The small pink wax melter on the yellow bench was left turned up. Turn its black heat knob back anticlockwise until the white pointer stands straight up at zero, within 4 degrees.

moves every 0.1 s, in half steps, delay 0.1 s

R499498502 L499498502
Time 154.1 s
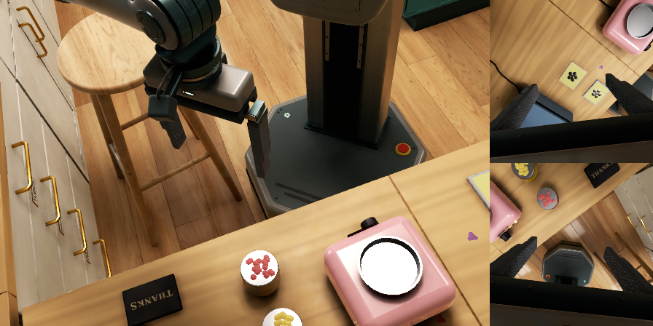C555 R471651362500600500411500545128e417602425 L588640326500600500411500545128e642595389

R508504506495496497500
R521510509488492495488
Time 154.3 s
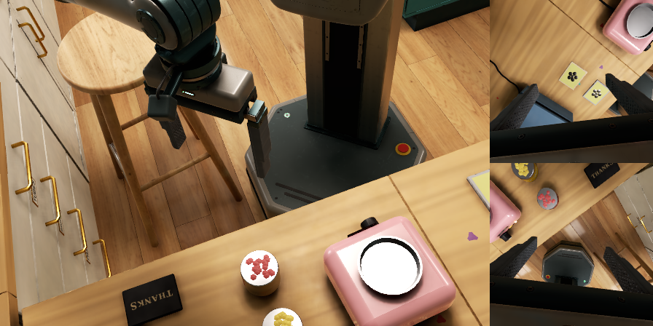C555 R471651362500600500411500545128e417602425 L588640326500600500411500545128e642595389

R539522512479486491500 L499496504
R556532515470480488483
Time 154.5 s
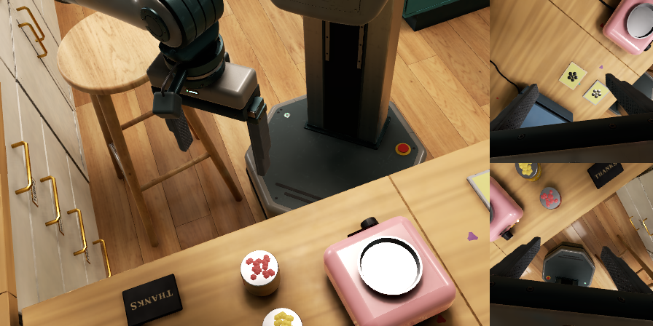C555 R473652362501600497410503542116e416602426 L588640326500600500411500545128e642595389

R567540519465476485500
R574546519462474482481
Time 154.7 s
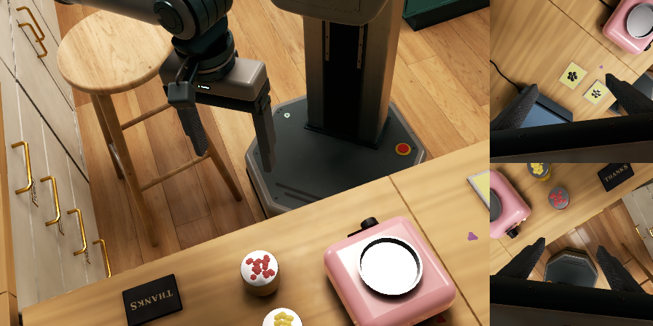C555 R478655363505599488407509537099e413604427 L588640326500600500411500545128e642594389

R576550518462474482500
R578552518462474482483
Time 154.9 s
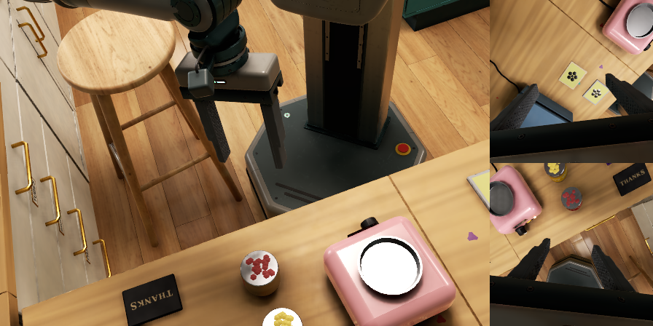C555 R484659365510597478406517529080e409607428 L588640326500600500411500545128e642594389

R579552515462474482500
R578552513462472482487
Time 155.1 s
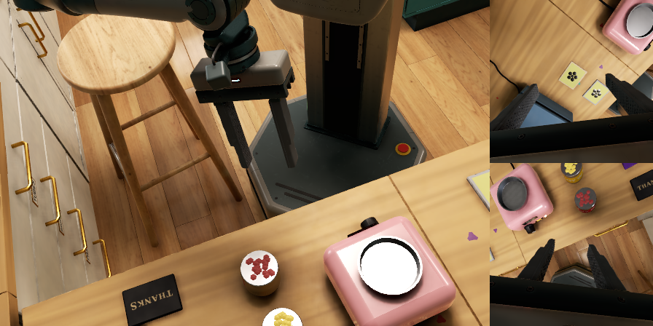C555 R490664366517594469405523520063e406611428 L588640326500600500411500545128e642595389

R577552508462472482500
R574552504460472482496
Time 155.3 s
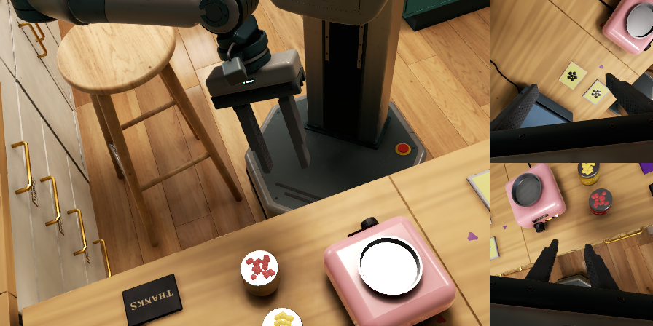C555 R496668366524589461405530510050e404616428 L588640326500600500411500545128e642595389

R572550498460472482500
R569550495460472482500
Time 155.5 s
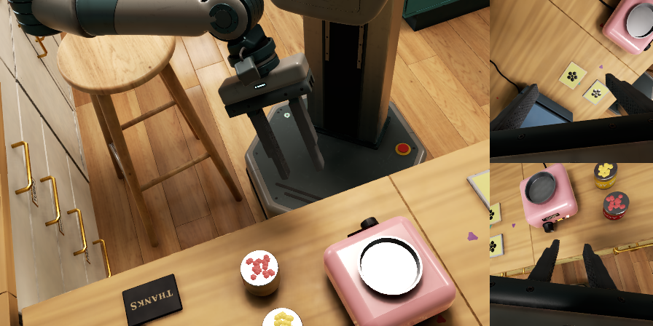C555 R502672366531583453406535499046e403622428 L588640326500600500411500545128e642595389

R567546487462472482500
R563544480462472482500
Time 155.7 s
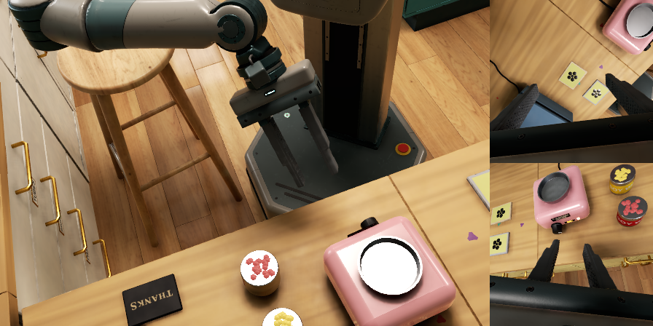C555 R508677365539576447408538488046e402630428 L588640326500600500411500545128e642595389

R554536479464476483500
R542530478469480486500
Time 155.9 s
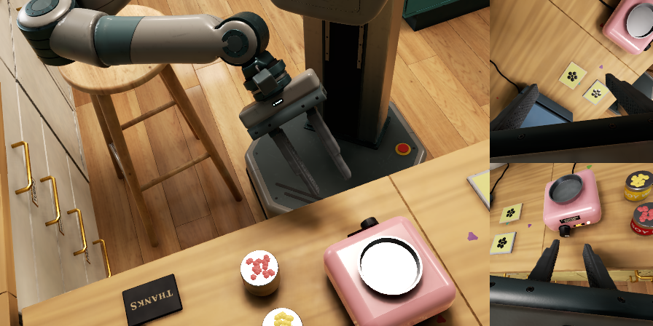C555 R513680363546568443412541477046e401638428 L588640326500600500411500545128e642595389

R527518484478486489500
hold
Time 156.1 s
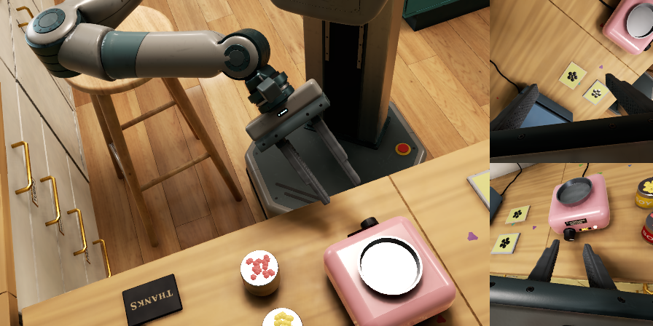C555 R516683362552561441415542469046e401646428 L588640326500600500411500545128e642595389

R506502498
hold
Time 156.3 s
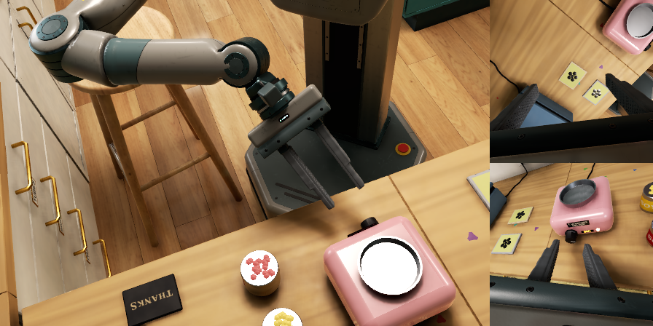C555 R517684361554559440416542466046e401650429 L588640326500600500411500545128e642595389

hold
hold
hold
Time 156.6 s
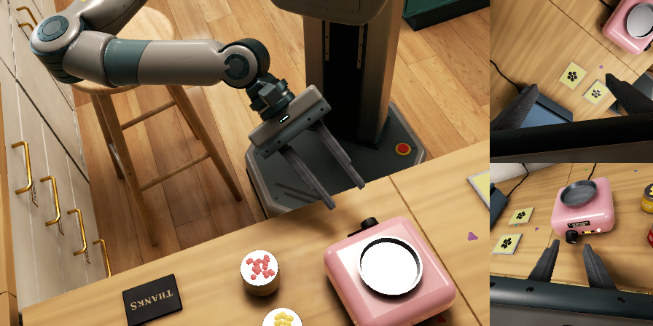C555 R518684361555558440416542465046e401650429 L588640326500600500411500545128e642595389

hold
hold
R497496505
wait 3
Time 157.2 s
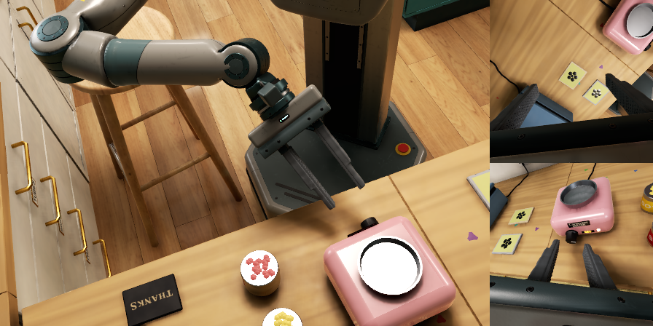C555 R517684361555558440416542465046e401650429 L588640326500600500411500545128e642595389

R502500501500500500492
R513512488498500501500
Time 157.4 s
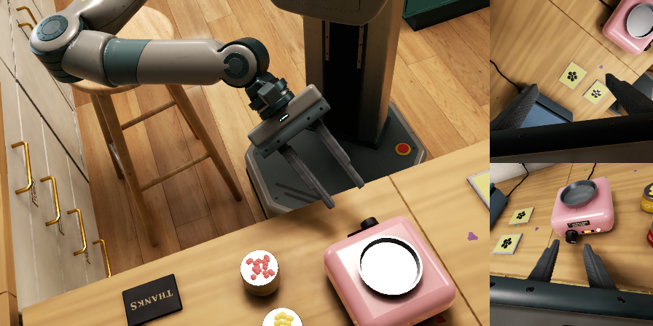C555 R517683361555558440416542465046e400650429 L588640326500600500411500545128e642595389

R527524476498502501500
R534534466499502502500
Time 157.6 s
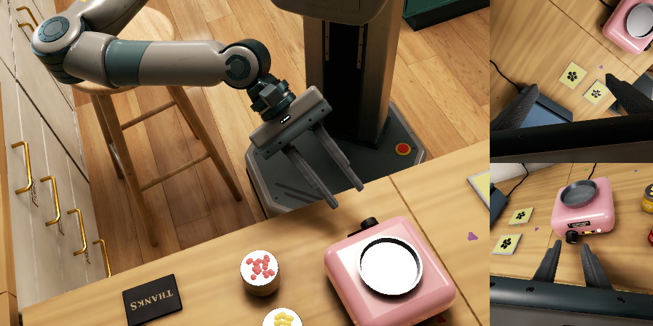C555 R518684360554558440416542465038e401650428 L588640326500600500411500545128e642594389

R535536463499502502500
R532532464499502502500
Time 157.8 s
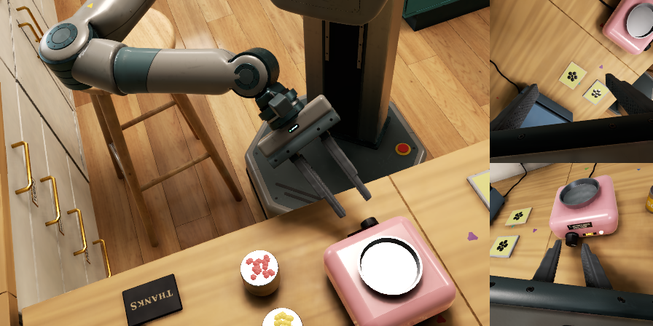C555 R521687357554558439416542466038e404653426 L588640326500600500411500545128e642595389

R527528470
R519520478
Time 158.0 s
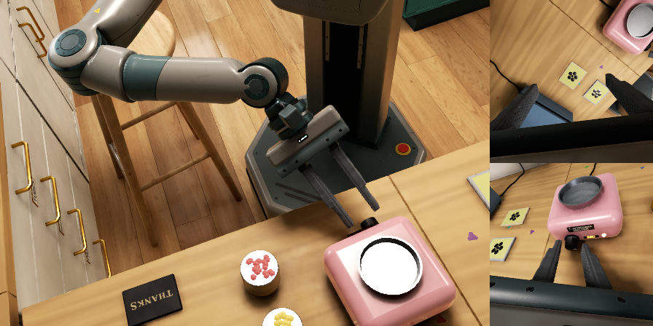C555 R524690354553559439415541466038e408654424 L588640326500600500411500545128e642595389

R515514487
hold
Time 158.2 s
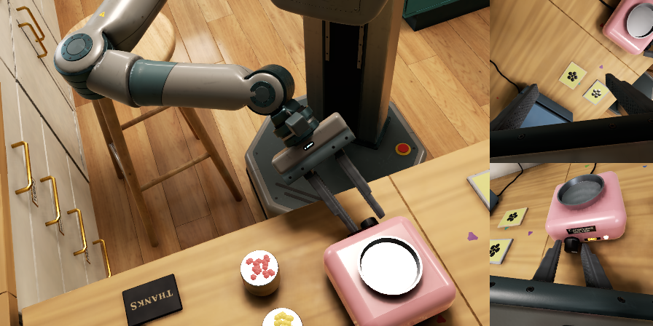C555 R526692352553559439415541466038e410656423 L588640326500600500411500545128e642594389

R504502499
hold
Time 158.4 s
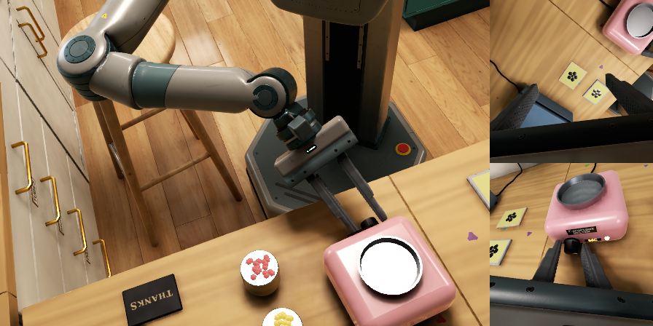C555 R526693351553559439415541466038e411657423 L588640326500600500411500545128e642594389

R501498502500500500462
hold
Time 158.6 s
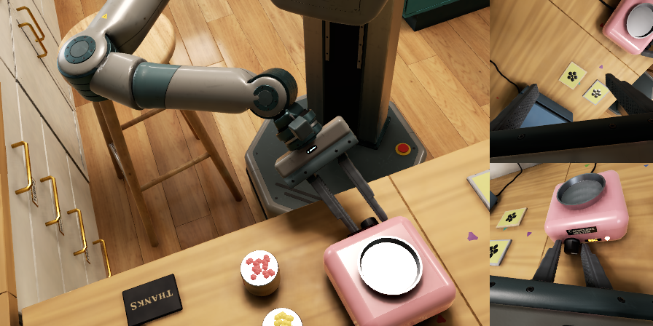C555 R526693351553559439415541466038e411657423 L588640326500600500411500545128e642594389

hold
hold
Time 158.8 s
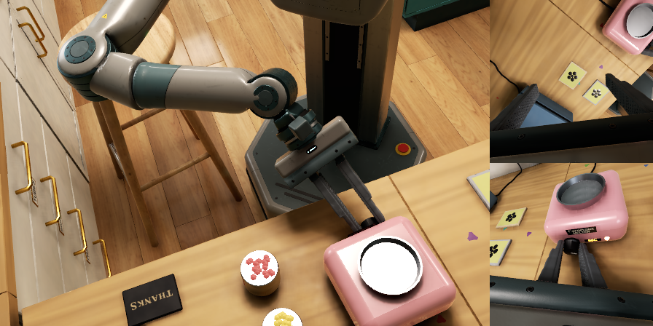C555 R526693351553559439415541466028e411657422 L588640326500600500411500545128e642594389

R501498502499500502500
R500500500494500514500
R500500500487500529500
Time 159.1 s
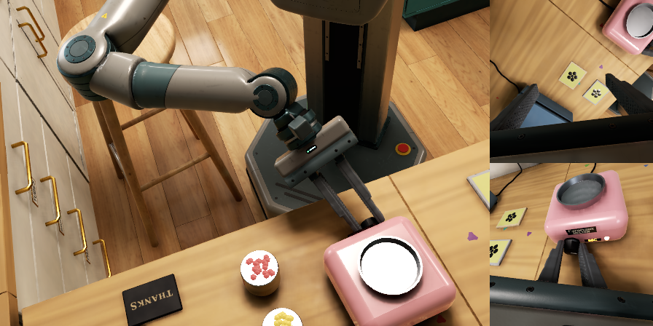C555 R526693351553559439415540466028e411657422 L588640326500600500411500545128e642595389

R500500500482500540500
R500500500481500545500e550438465
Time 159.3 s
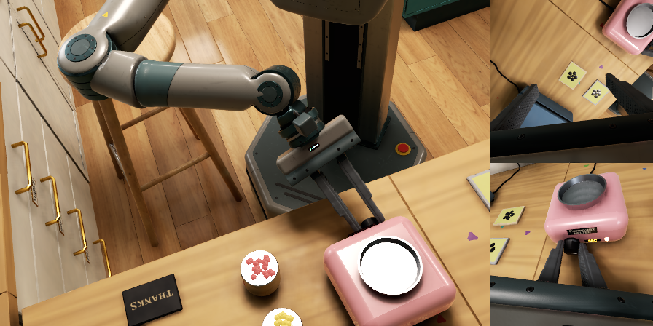C555 R526693351549560437413534465028e413654421 L588640326500600500411500545128e642595389

R500500500482500547500
R500500500482500547500 L499498502
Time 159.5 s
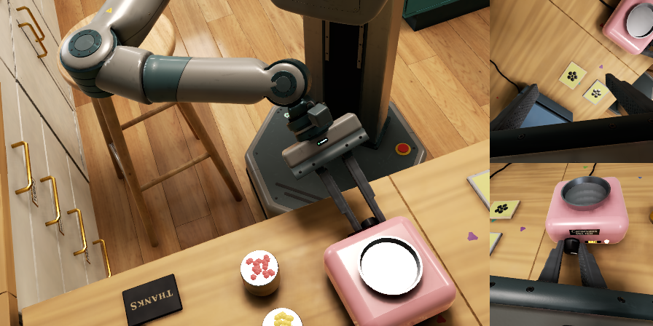C555 R526693351541562434409522464028e417650418 L588640326500600500411500545128e642595389

R500500500480500549500
R500500500480498549500
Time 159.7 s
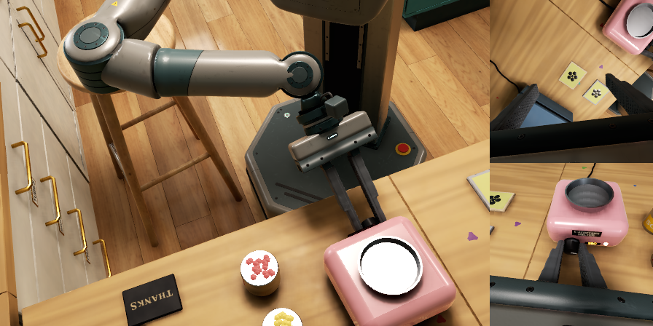C555 R526693351533564430407508463028e421645416 L588640326500600500411500545128e641595389

R500500500480498549500
R500500500482498547500
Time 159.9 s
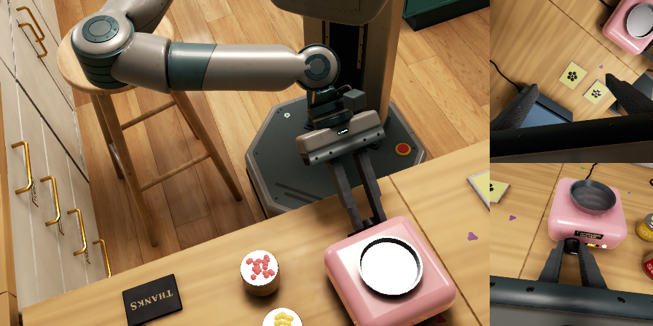C555 R526693351524564427407493463028e427640413 L588640326500600500411500545128e641595389

R500500500482500547500
R500500500482500547500
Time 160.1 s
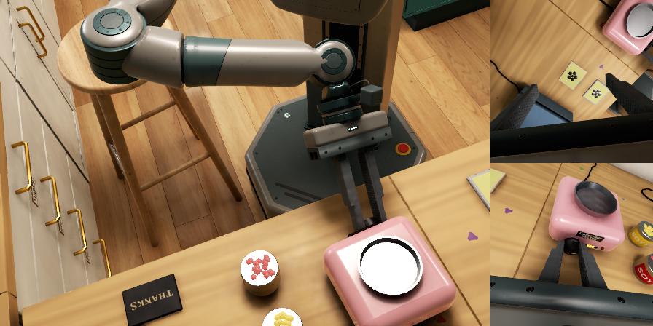C555 R526693351516562424409479464028e432636411 L588640326500600500411500545128e641595389

R500500500483500542500
R500500500487498535510
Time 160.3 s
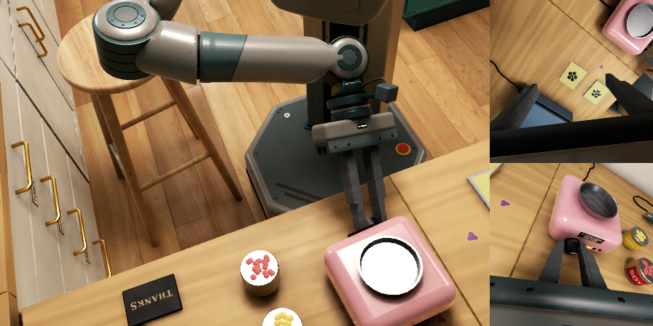C555 R526693351508560420413466466028e439632409 L588640326500600500411500545128e641595389

R500500500492498523500
hold
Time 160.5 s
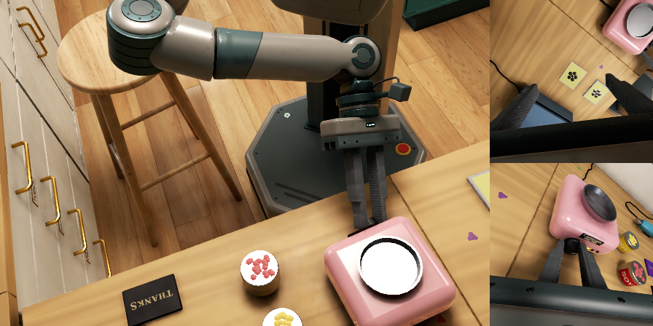C555 R526693351502557418417455467038e444629408 L588640326500600500411500545128e641595389

R497496503497500505500
R497496505499500498500
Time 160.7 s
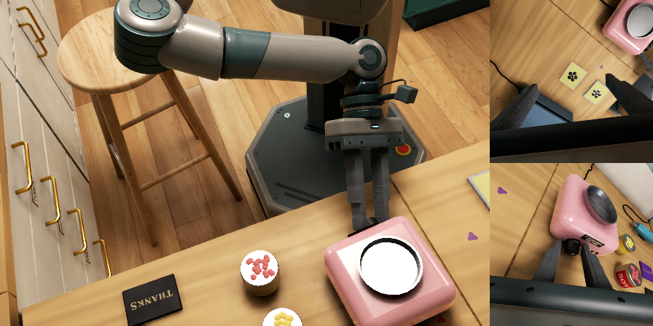C555 R526693351499556417419451467038e446628408 L588640326500600501411500545128e641595389

R499498504504500486500
R501500502511500472500
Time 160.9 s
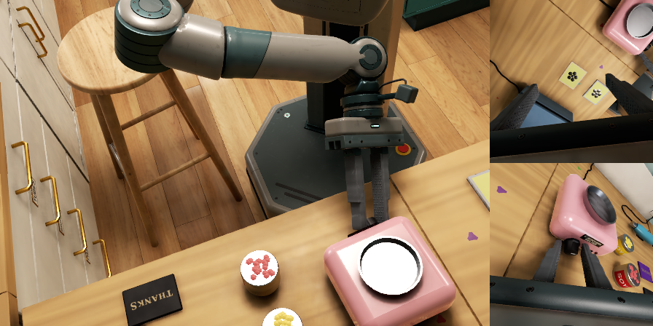C555 R526693351499555417420450468038e446628408 L588640326500600500411500545128e641594389

R501498502516500460500
R499498502519500455500
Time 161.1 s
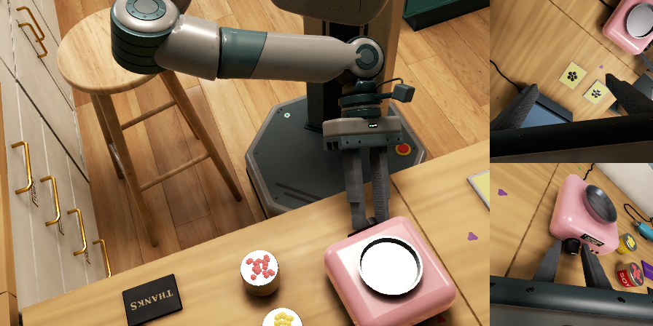C555 R526693351502557418417456467038e443629408 L588640326500600500411500545128e641595389

R499498502518500453500
R499496502518500453500
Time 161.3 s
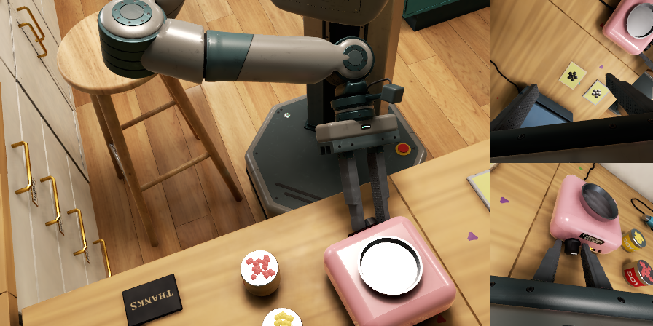C555 R526693351509561421412468465038e438632410 L588640326500600500411500545128e641595389

R501498502518500453500
R501496502518500451500
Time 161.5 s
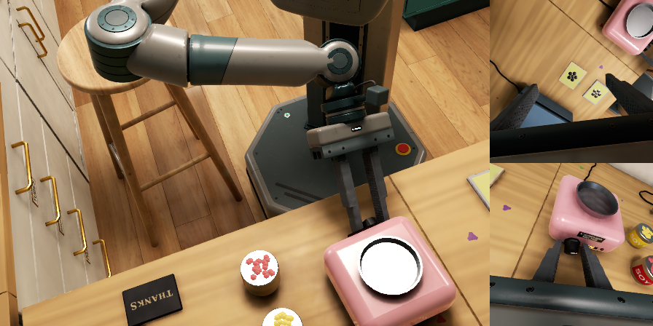C555 R526693351517563424409481464038e432636411 L588640326500600500411500545128e641595389

R501498502518500451500
R499498502518500451500
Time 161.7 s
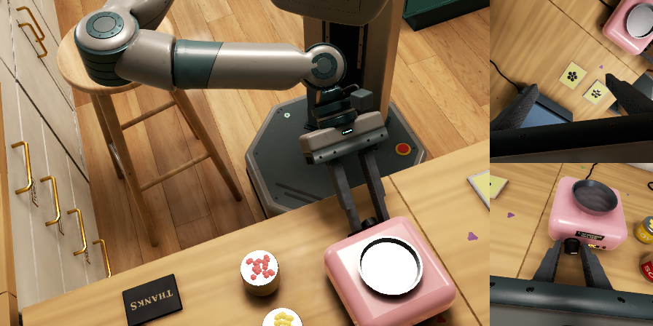C555 R526693351525564428407495463038e426639413 L588640326500600500411500545128e641595389

R499498502518500453500
R499496502518498453500
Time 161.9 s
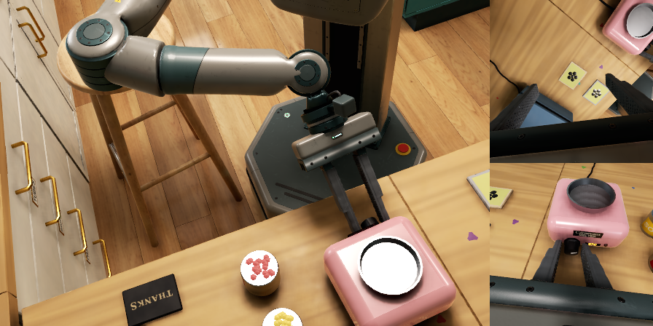C555 R527693351534564431407510463038e421644416 L588640326500600500411500545128e641595389

R499498504518498453500
R499496502518500453500
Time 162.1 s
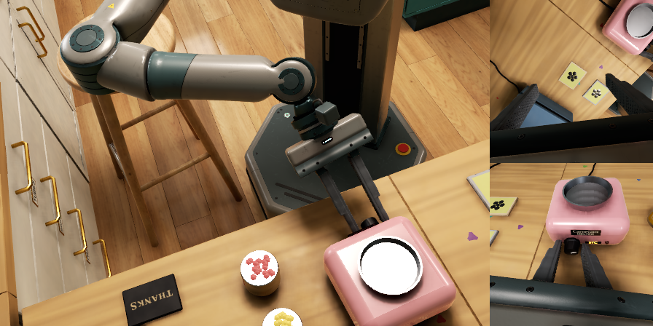C555 R526693351542563434410523464038e416649418 L588640326500600500411500545128e641595389

R499496502515500456500
R499498502514500463500
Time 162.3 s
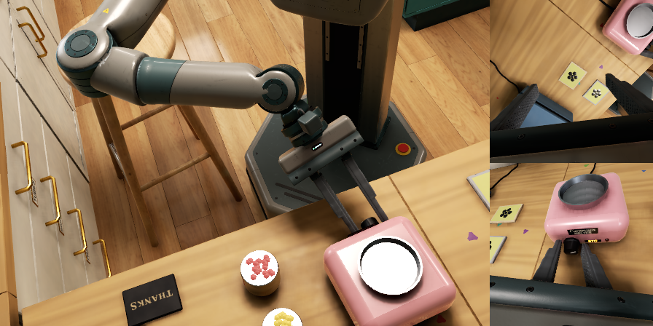C555 R526693351550560438414536466038e412653421 L588640326500600500411500545128e642595389

R501498502509500475500
hold
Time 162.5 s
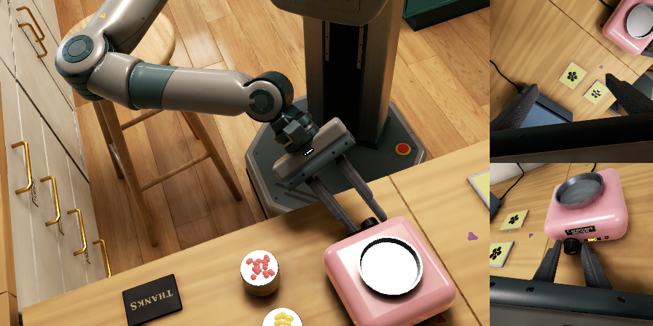C555 R526693351557557440418547467038e410658424 L588640326500600500411500545128e642595389

hold
hold
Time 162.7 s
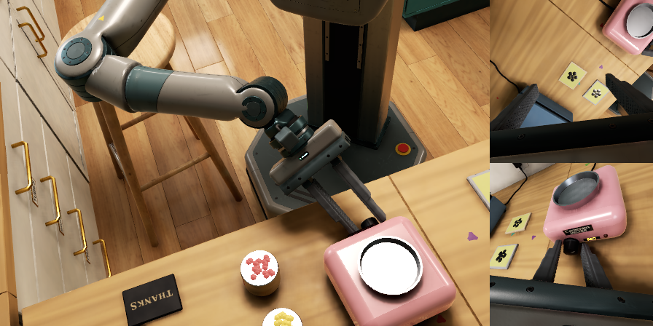C555 R526693351560555441421552469038e409660425 L588640326500600500411500545128e642595389

hold
R499496502500500500462
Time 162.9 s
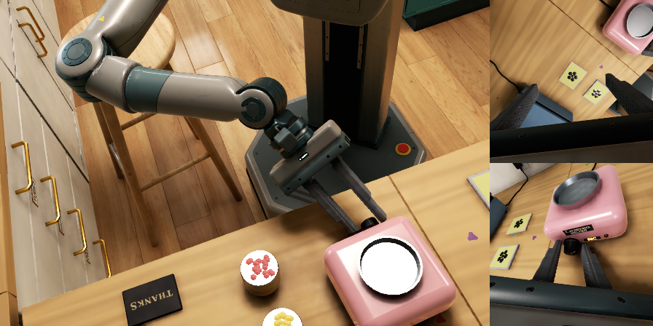C555 R527693351560555441421553469038e409660425 L588640326500600500411500545128e642595389

hold
hold
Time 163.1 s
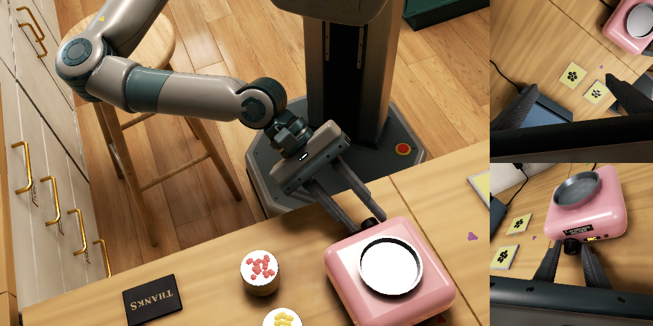C555 R527693351560555441421553469036e409660425 L588640326500600500411500545128e642595389

R499498502
R499498502496500507500
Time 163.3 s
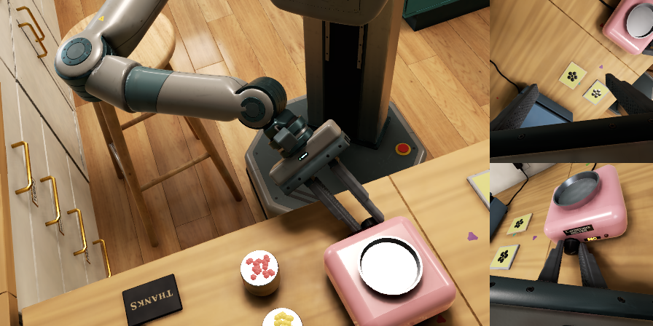C555 R526693351560555442421553469029e408660425 L588640326500600500411500545128e642595389

R501500502489500522500
R501500502485500535500
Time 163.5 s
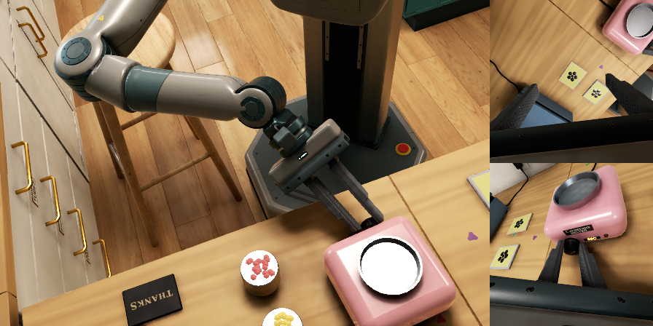C555 R526693351560555441421552469028e408659425 L588640326500600500411500545128e641595389

R501502502483500542500
R501502502483500544500
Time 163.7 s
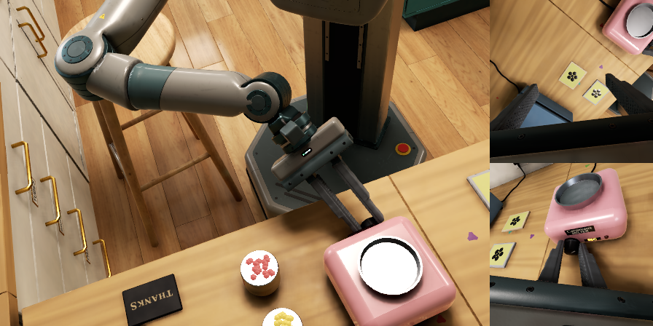C555 R526693351555557439417544467028e410657423 L588640326500600500411500545128e641595389

R501500502481500545500
R500500500482498547500
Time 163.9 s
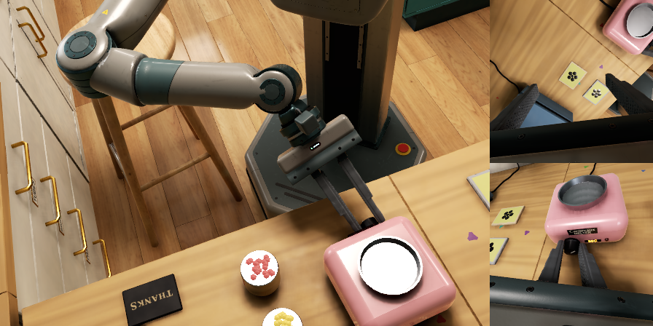C555 R526693351547560436412532465028e413652420 L588640326500600500411500545128e641595389

R500500500482498547500
R500502500482498547500
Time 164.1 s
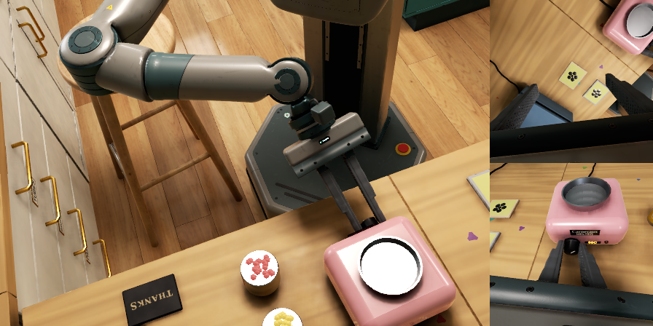C555 R526693351540563433409519464028e417648418 L588640326500600500411500545128e641595389

R500502500482500547500
R500502500482500547500
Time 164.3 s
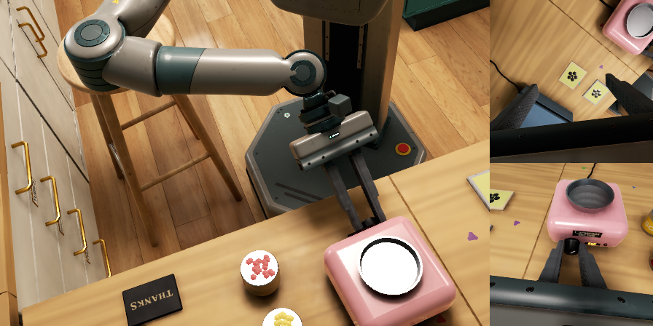C555 R526693351532564430407505463028e422643415 L588640326500600500411500545128e641595389

R500502500482500547500
R500502500482500547500
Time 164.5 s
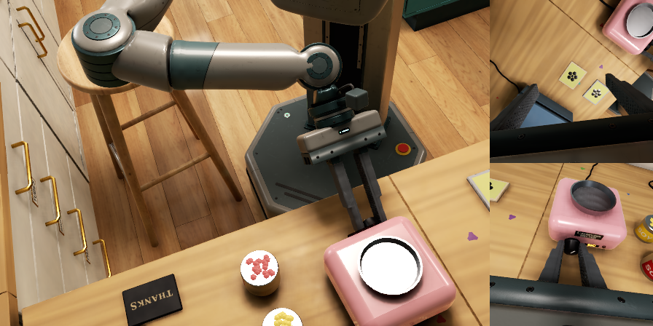C555 R526693351523564426407491463028e427639413 L588640326500600500411500545128e641595389

R500502500482498547500
R500502500482498547500e576466481
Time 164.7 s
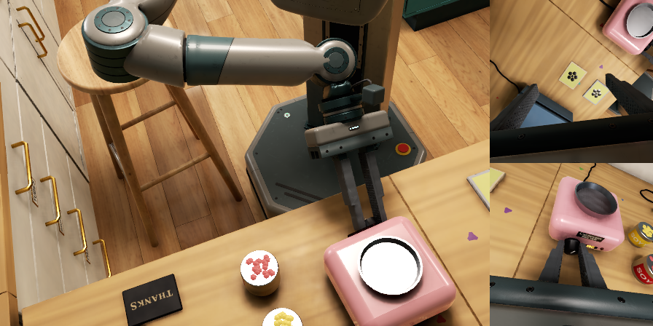C555 R526693351515562423409478464028e433635411 L588640326500600500411500545128e641595389

R498502501482500547500
R498502501483500544500
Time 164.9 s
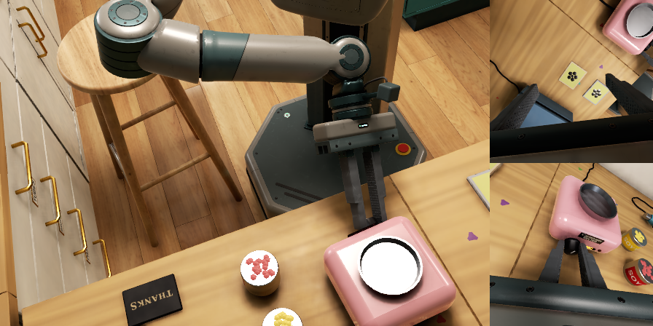C555 R526693351507559420413464466027e439631409 L588640326500600500411500545128e641595389

R498502501486500537500
R500502500491500527500
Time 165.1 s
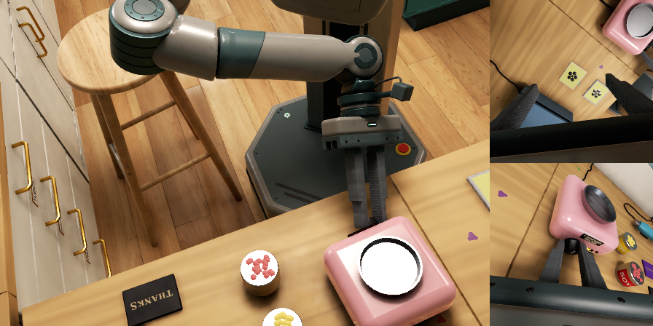C555 R526692351500556417418452468027e446629408 L588640326500600500411500545128e641594389

R500502500494500516500
R498502501498498509500
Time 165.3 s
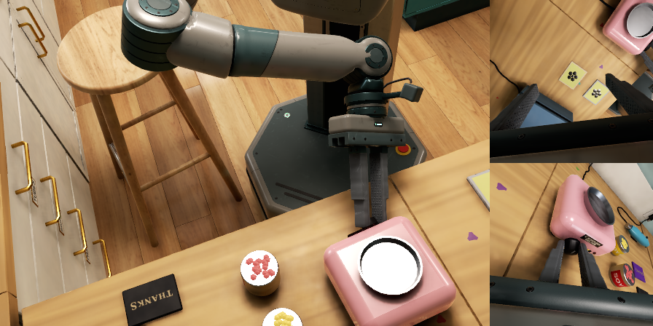C555 R526692351495552415423444470027e450627407 L588640326500600500411500545128e641594389

hold
hold
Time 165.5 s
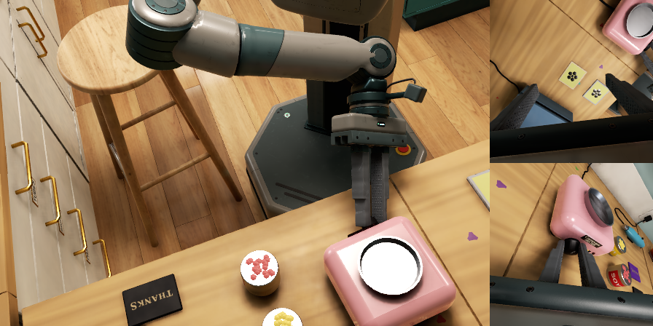C555 R526692351494551414424442471027e452627407 L588640326500600500411500545128e641594389

hold
R498502499501500502511
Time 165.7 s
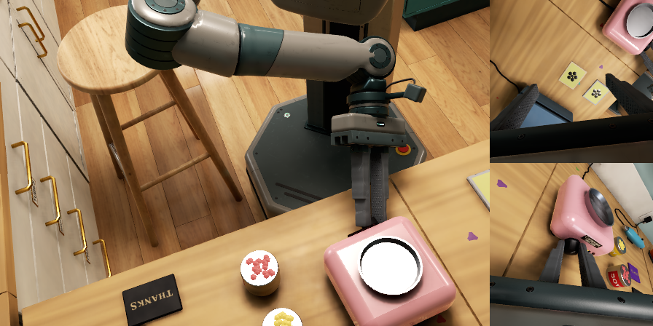C555 R526692351494551414425441470027e451627407 L588640326500600500411500545128e641594389

hold
hold
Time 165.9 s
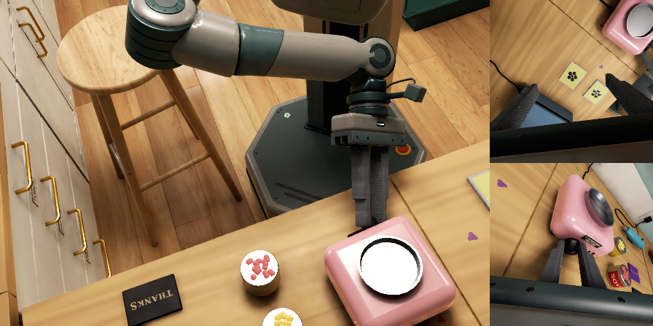C555 R526692351494551414425441470028e451626407 L588640326500600500411500545128e641594389

hold
R501492512501500498500
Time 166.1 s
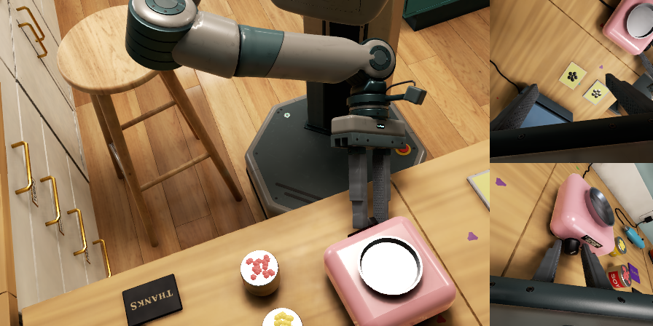C555 R526693351493551415425441470038e452627407 L588640326500600501411500545128e641594389

R501484527504500491500
R500470546508500483500
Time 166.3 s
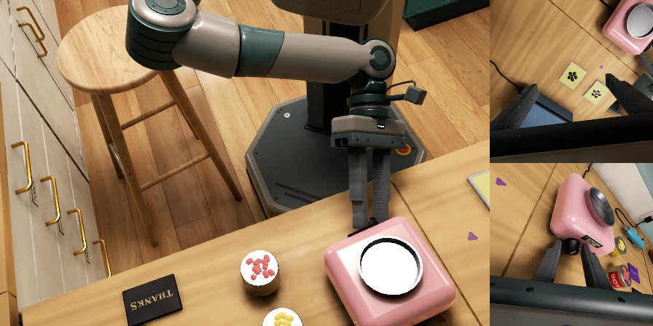C555 R526693351494552415425441470038e452626407 L588640326500600500411500545128e641594389

R497454565511500472500
R491440579513500465540e430492516
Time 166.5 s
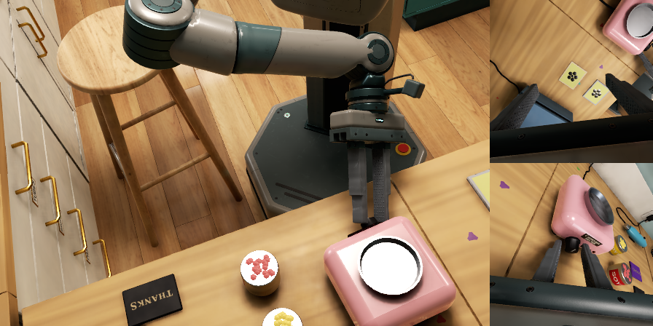C555 R526691354496553415423445469038e450626408 L588640326500600500411500545128e641594389

R485428587514500461540e419494521
R480428585514500463540
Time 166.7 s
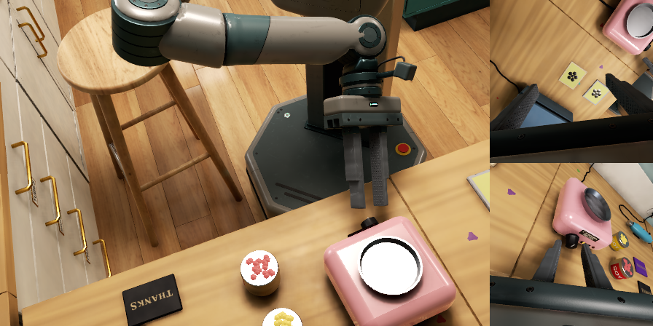C555 R526687359500556417418453467046e445625409 L588640326500600500411500545128e641594389

R479434572514500467540
R482450555509500475540
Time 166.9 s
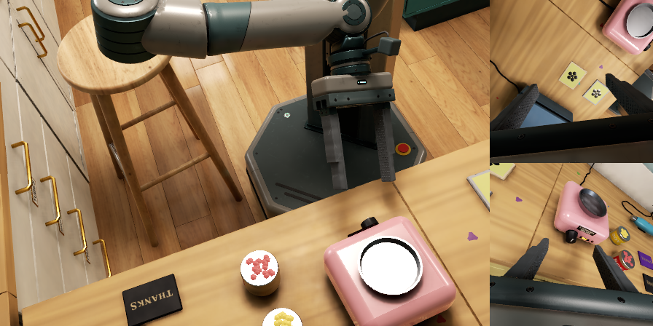C555 R525681366507559420414463466086e438624410 L588640326500600500411500545128e641595389

R488470532506500486514
hold
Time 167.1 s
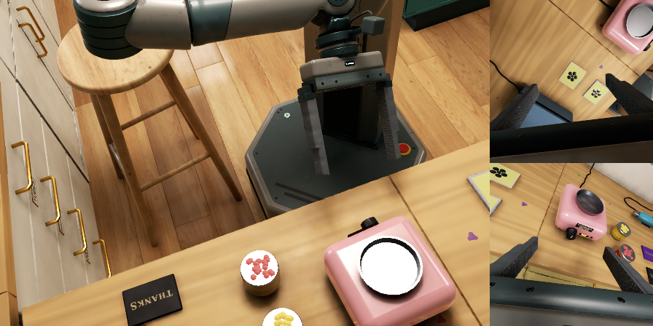C555 R523677371512561422411472464126e432623412 L588640326500600500411500545128e641595389

R498494507501500498500
hold
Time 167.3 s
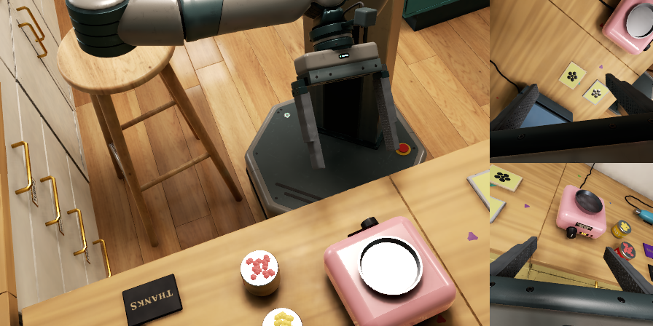C555 R522675373513562423410474464128e430623413 L588640326500600500411500545128e641595389

hold
hold
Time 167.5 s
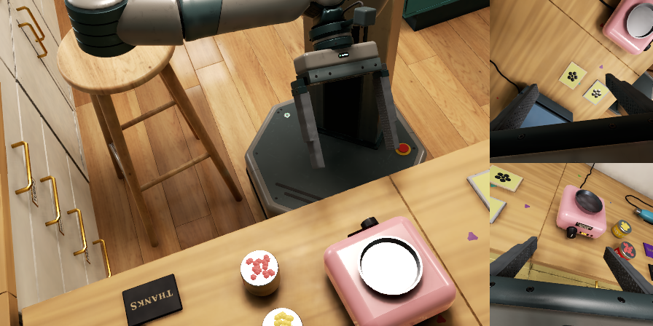C555 R522675373514562423410475464128e430623413 L588640326500600500411500545128e641595389

hold
hold
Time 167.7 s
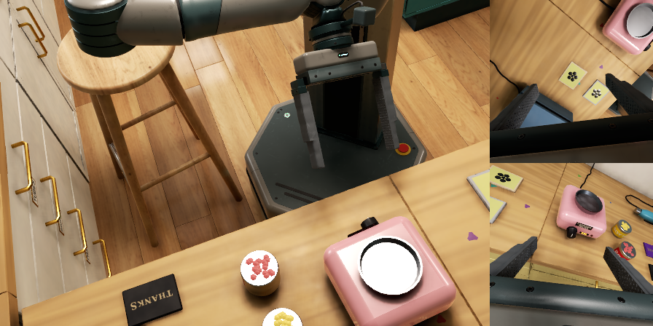C555 R522675373514562423410475464128e430623413 L588640326500600500411500545128e641595389

hold
hold
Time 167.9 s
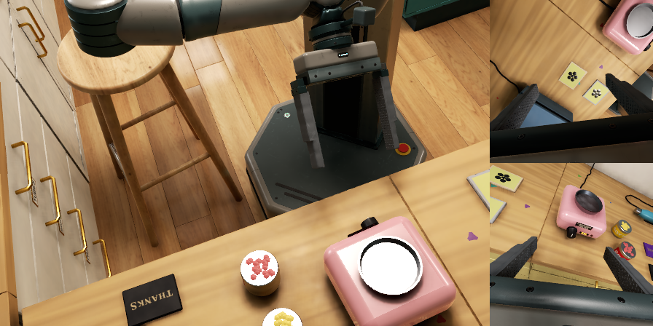C555 R522675373514562423410475464128e430623413 L588640326500600500411500545128e641595389

hold
hold
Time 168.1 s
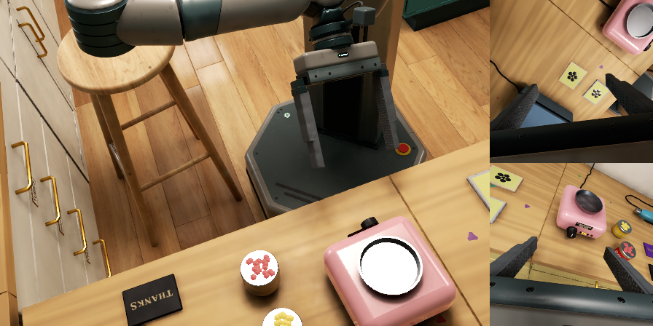C555 R522675373514562423410475464128e430623413 L588640326500600500411500545128e641595389

R499498502
hold
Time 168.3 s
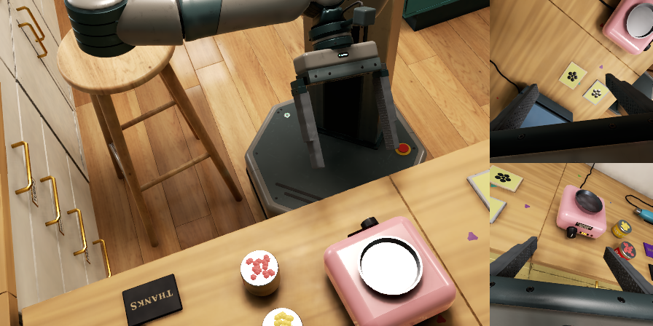C555 R522675373514562423410475464128e430623413 L588640326500600500411500545128e641595389

hold
hold
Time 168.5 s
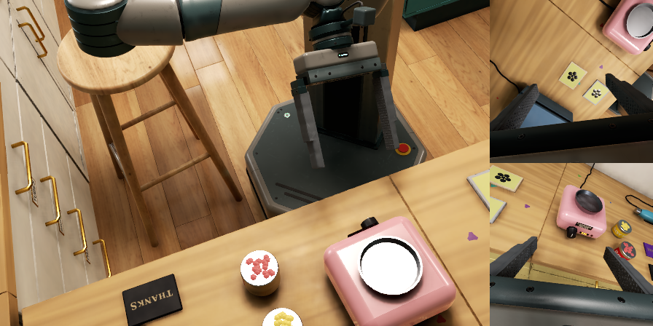C555 R522675373514562423410475464128e430623413 L588640326500600500411500545128e641595389

hold
hold
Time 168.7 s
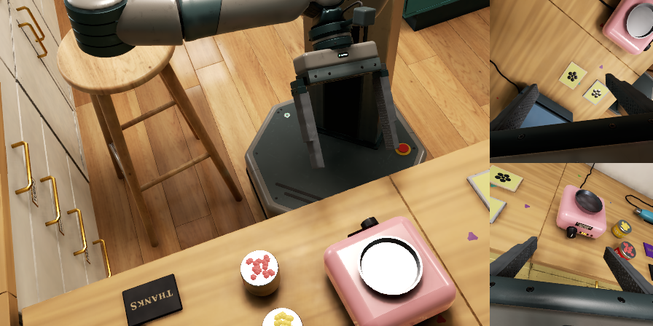C555 R522675373514562423410475464128e430623413 L588640326500600500411500545128e641595389

done
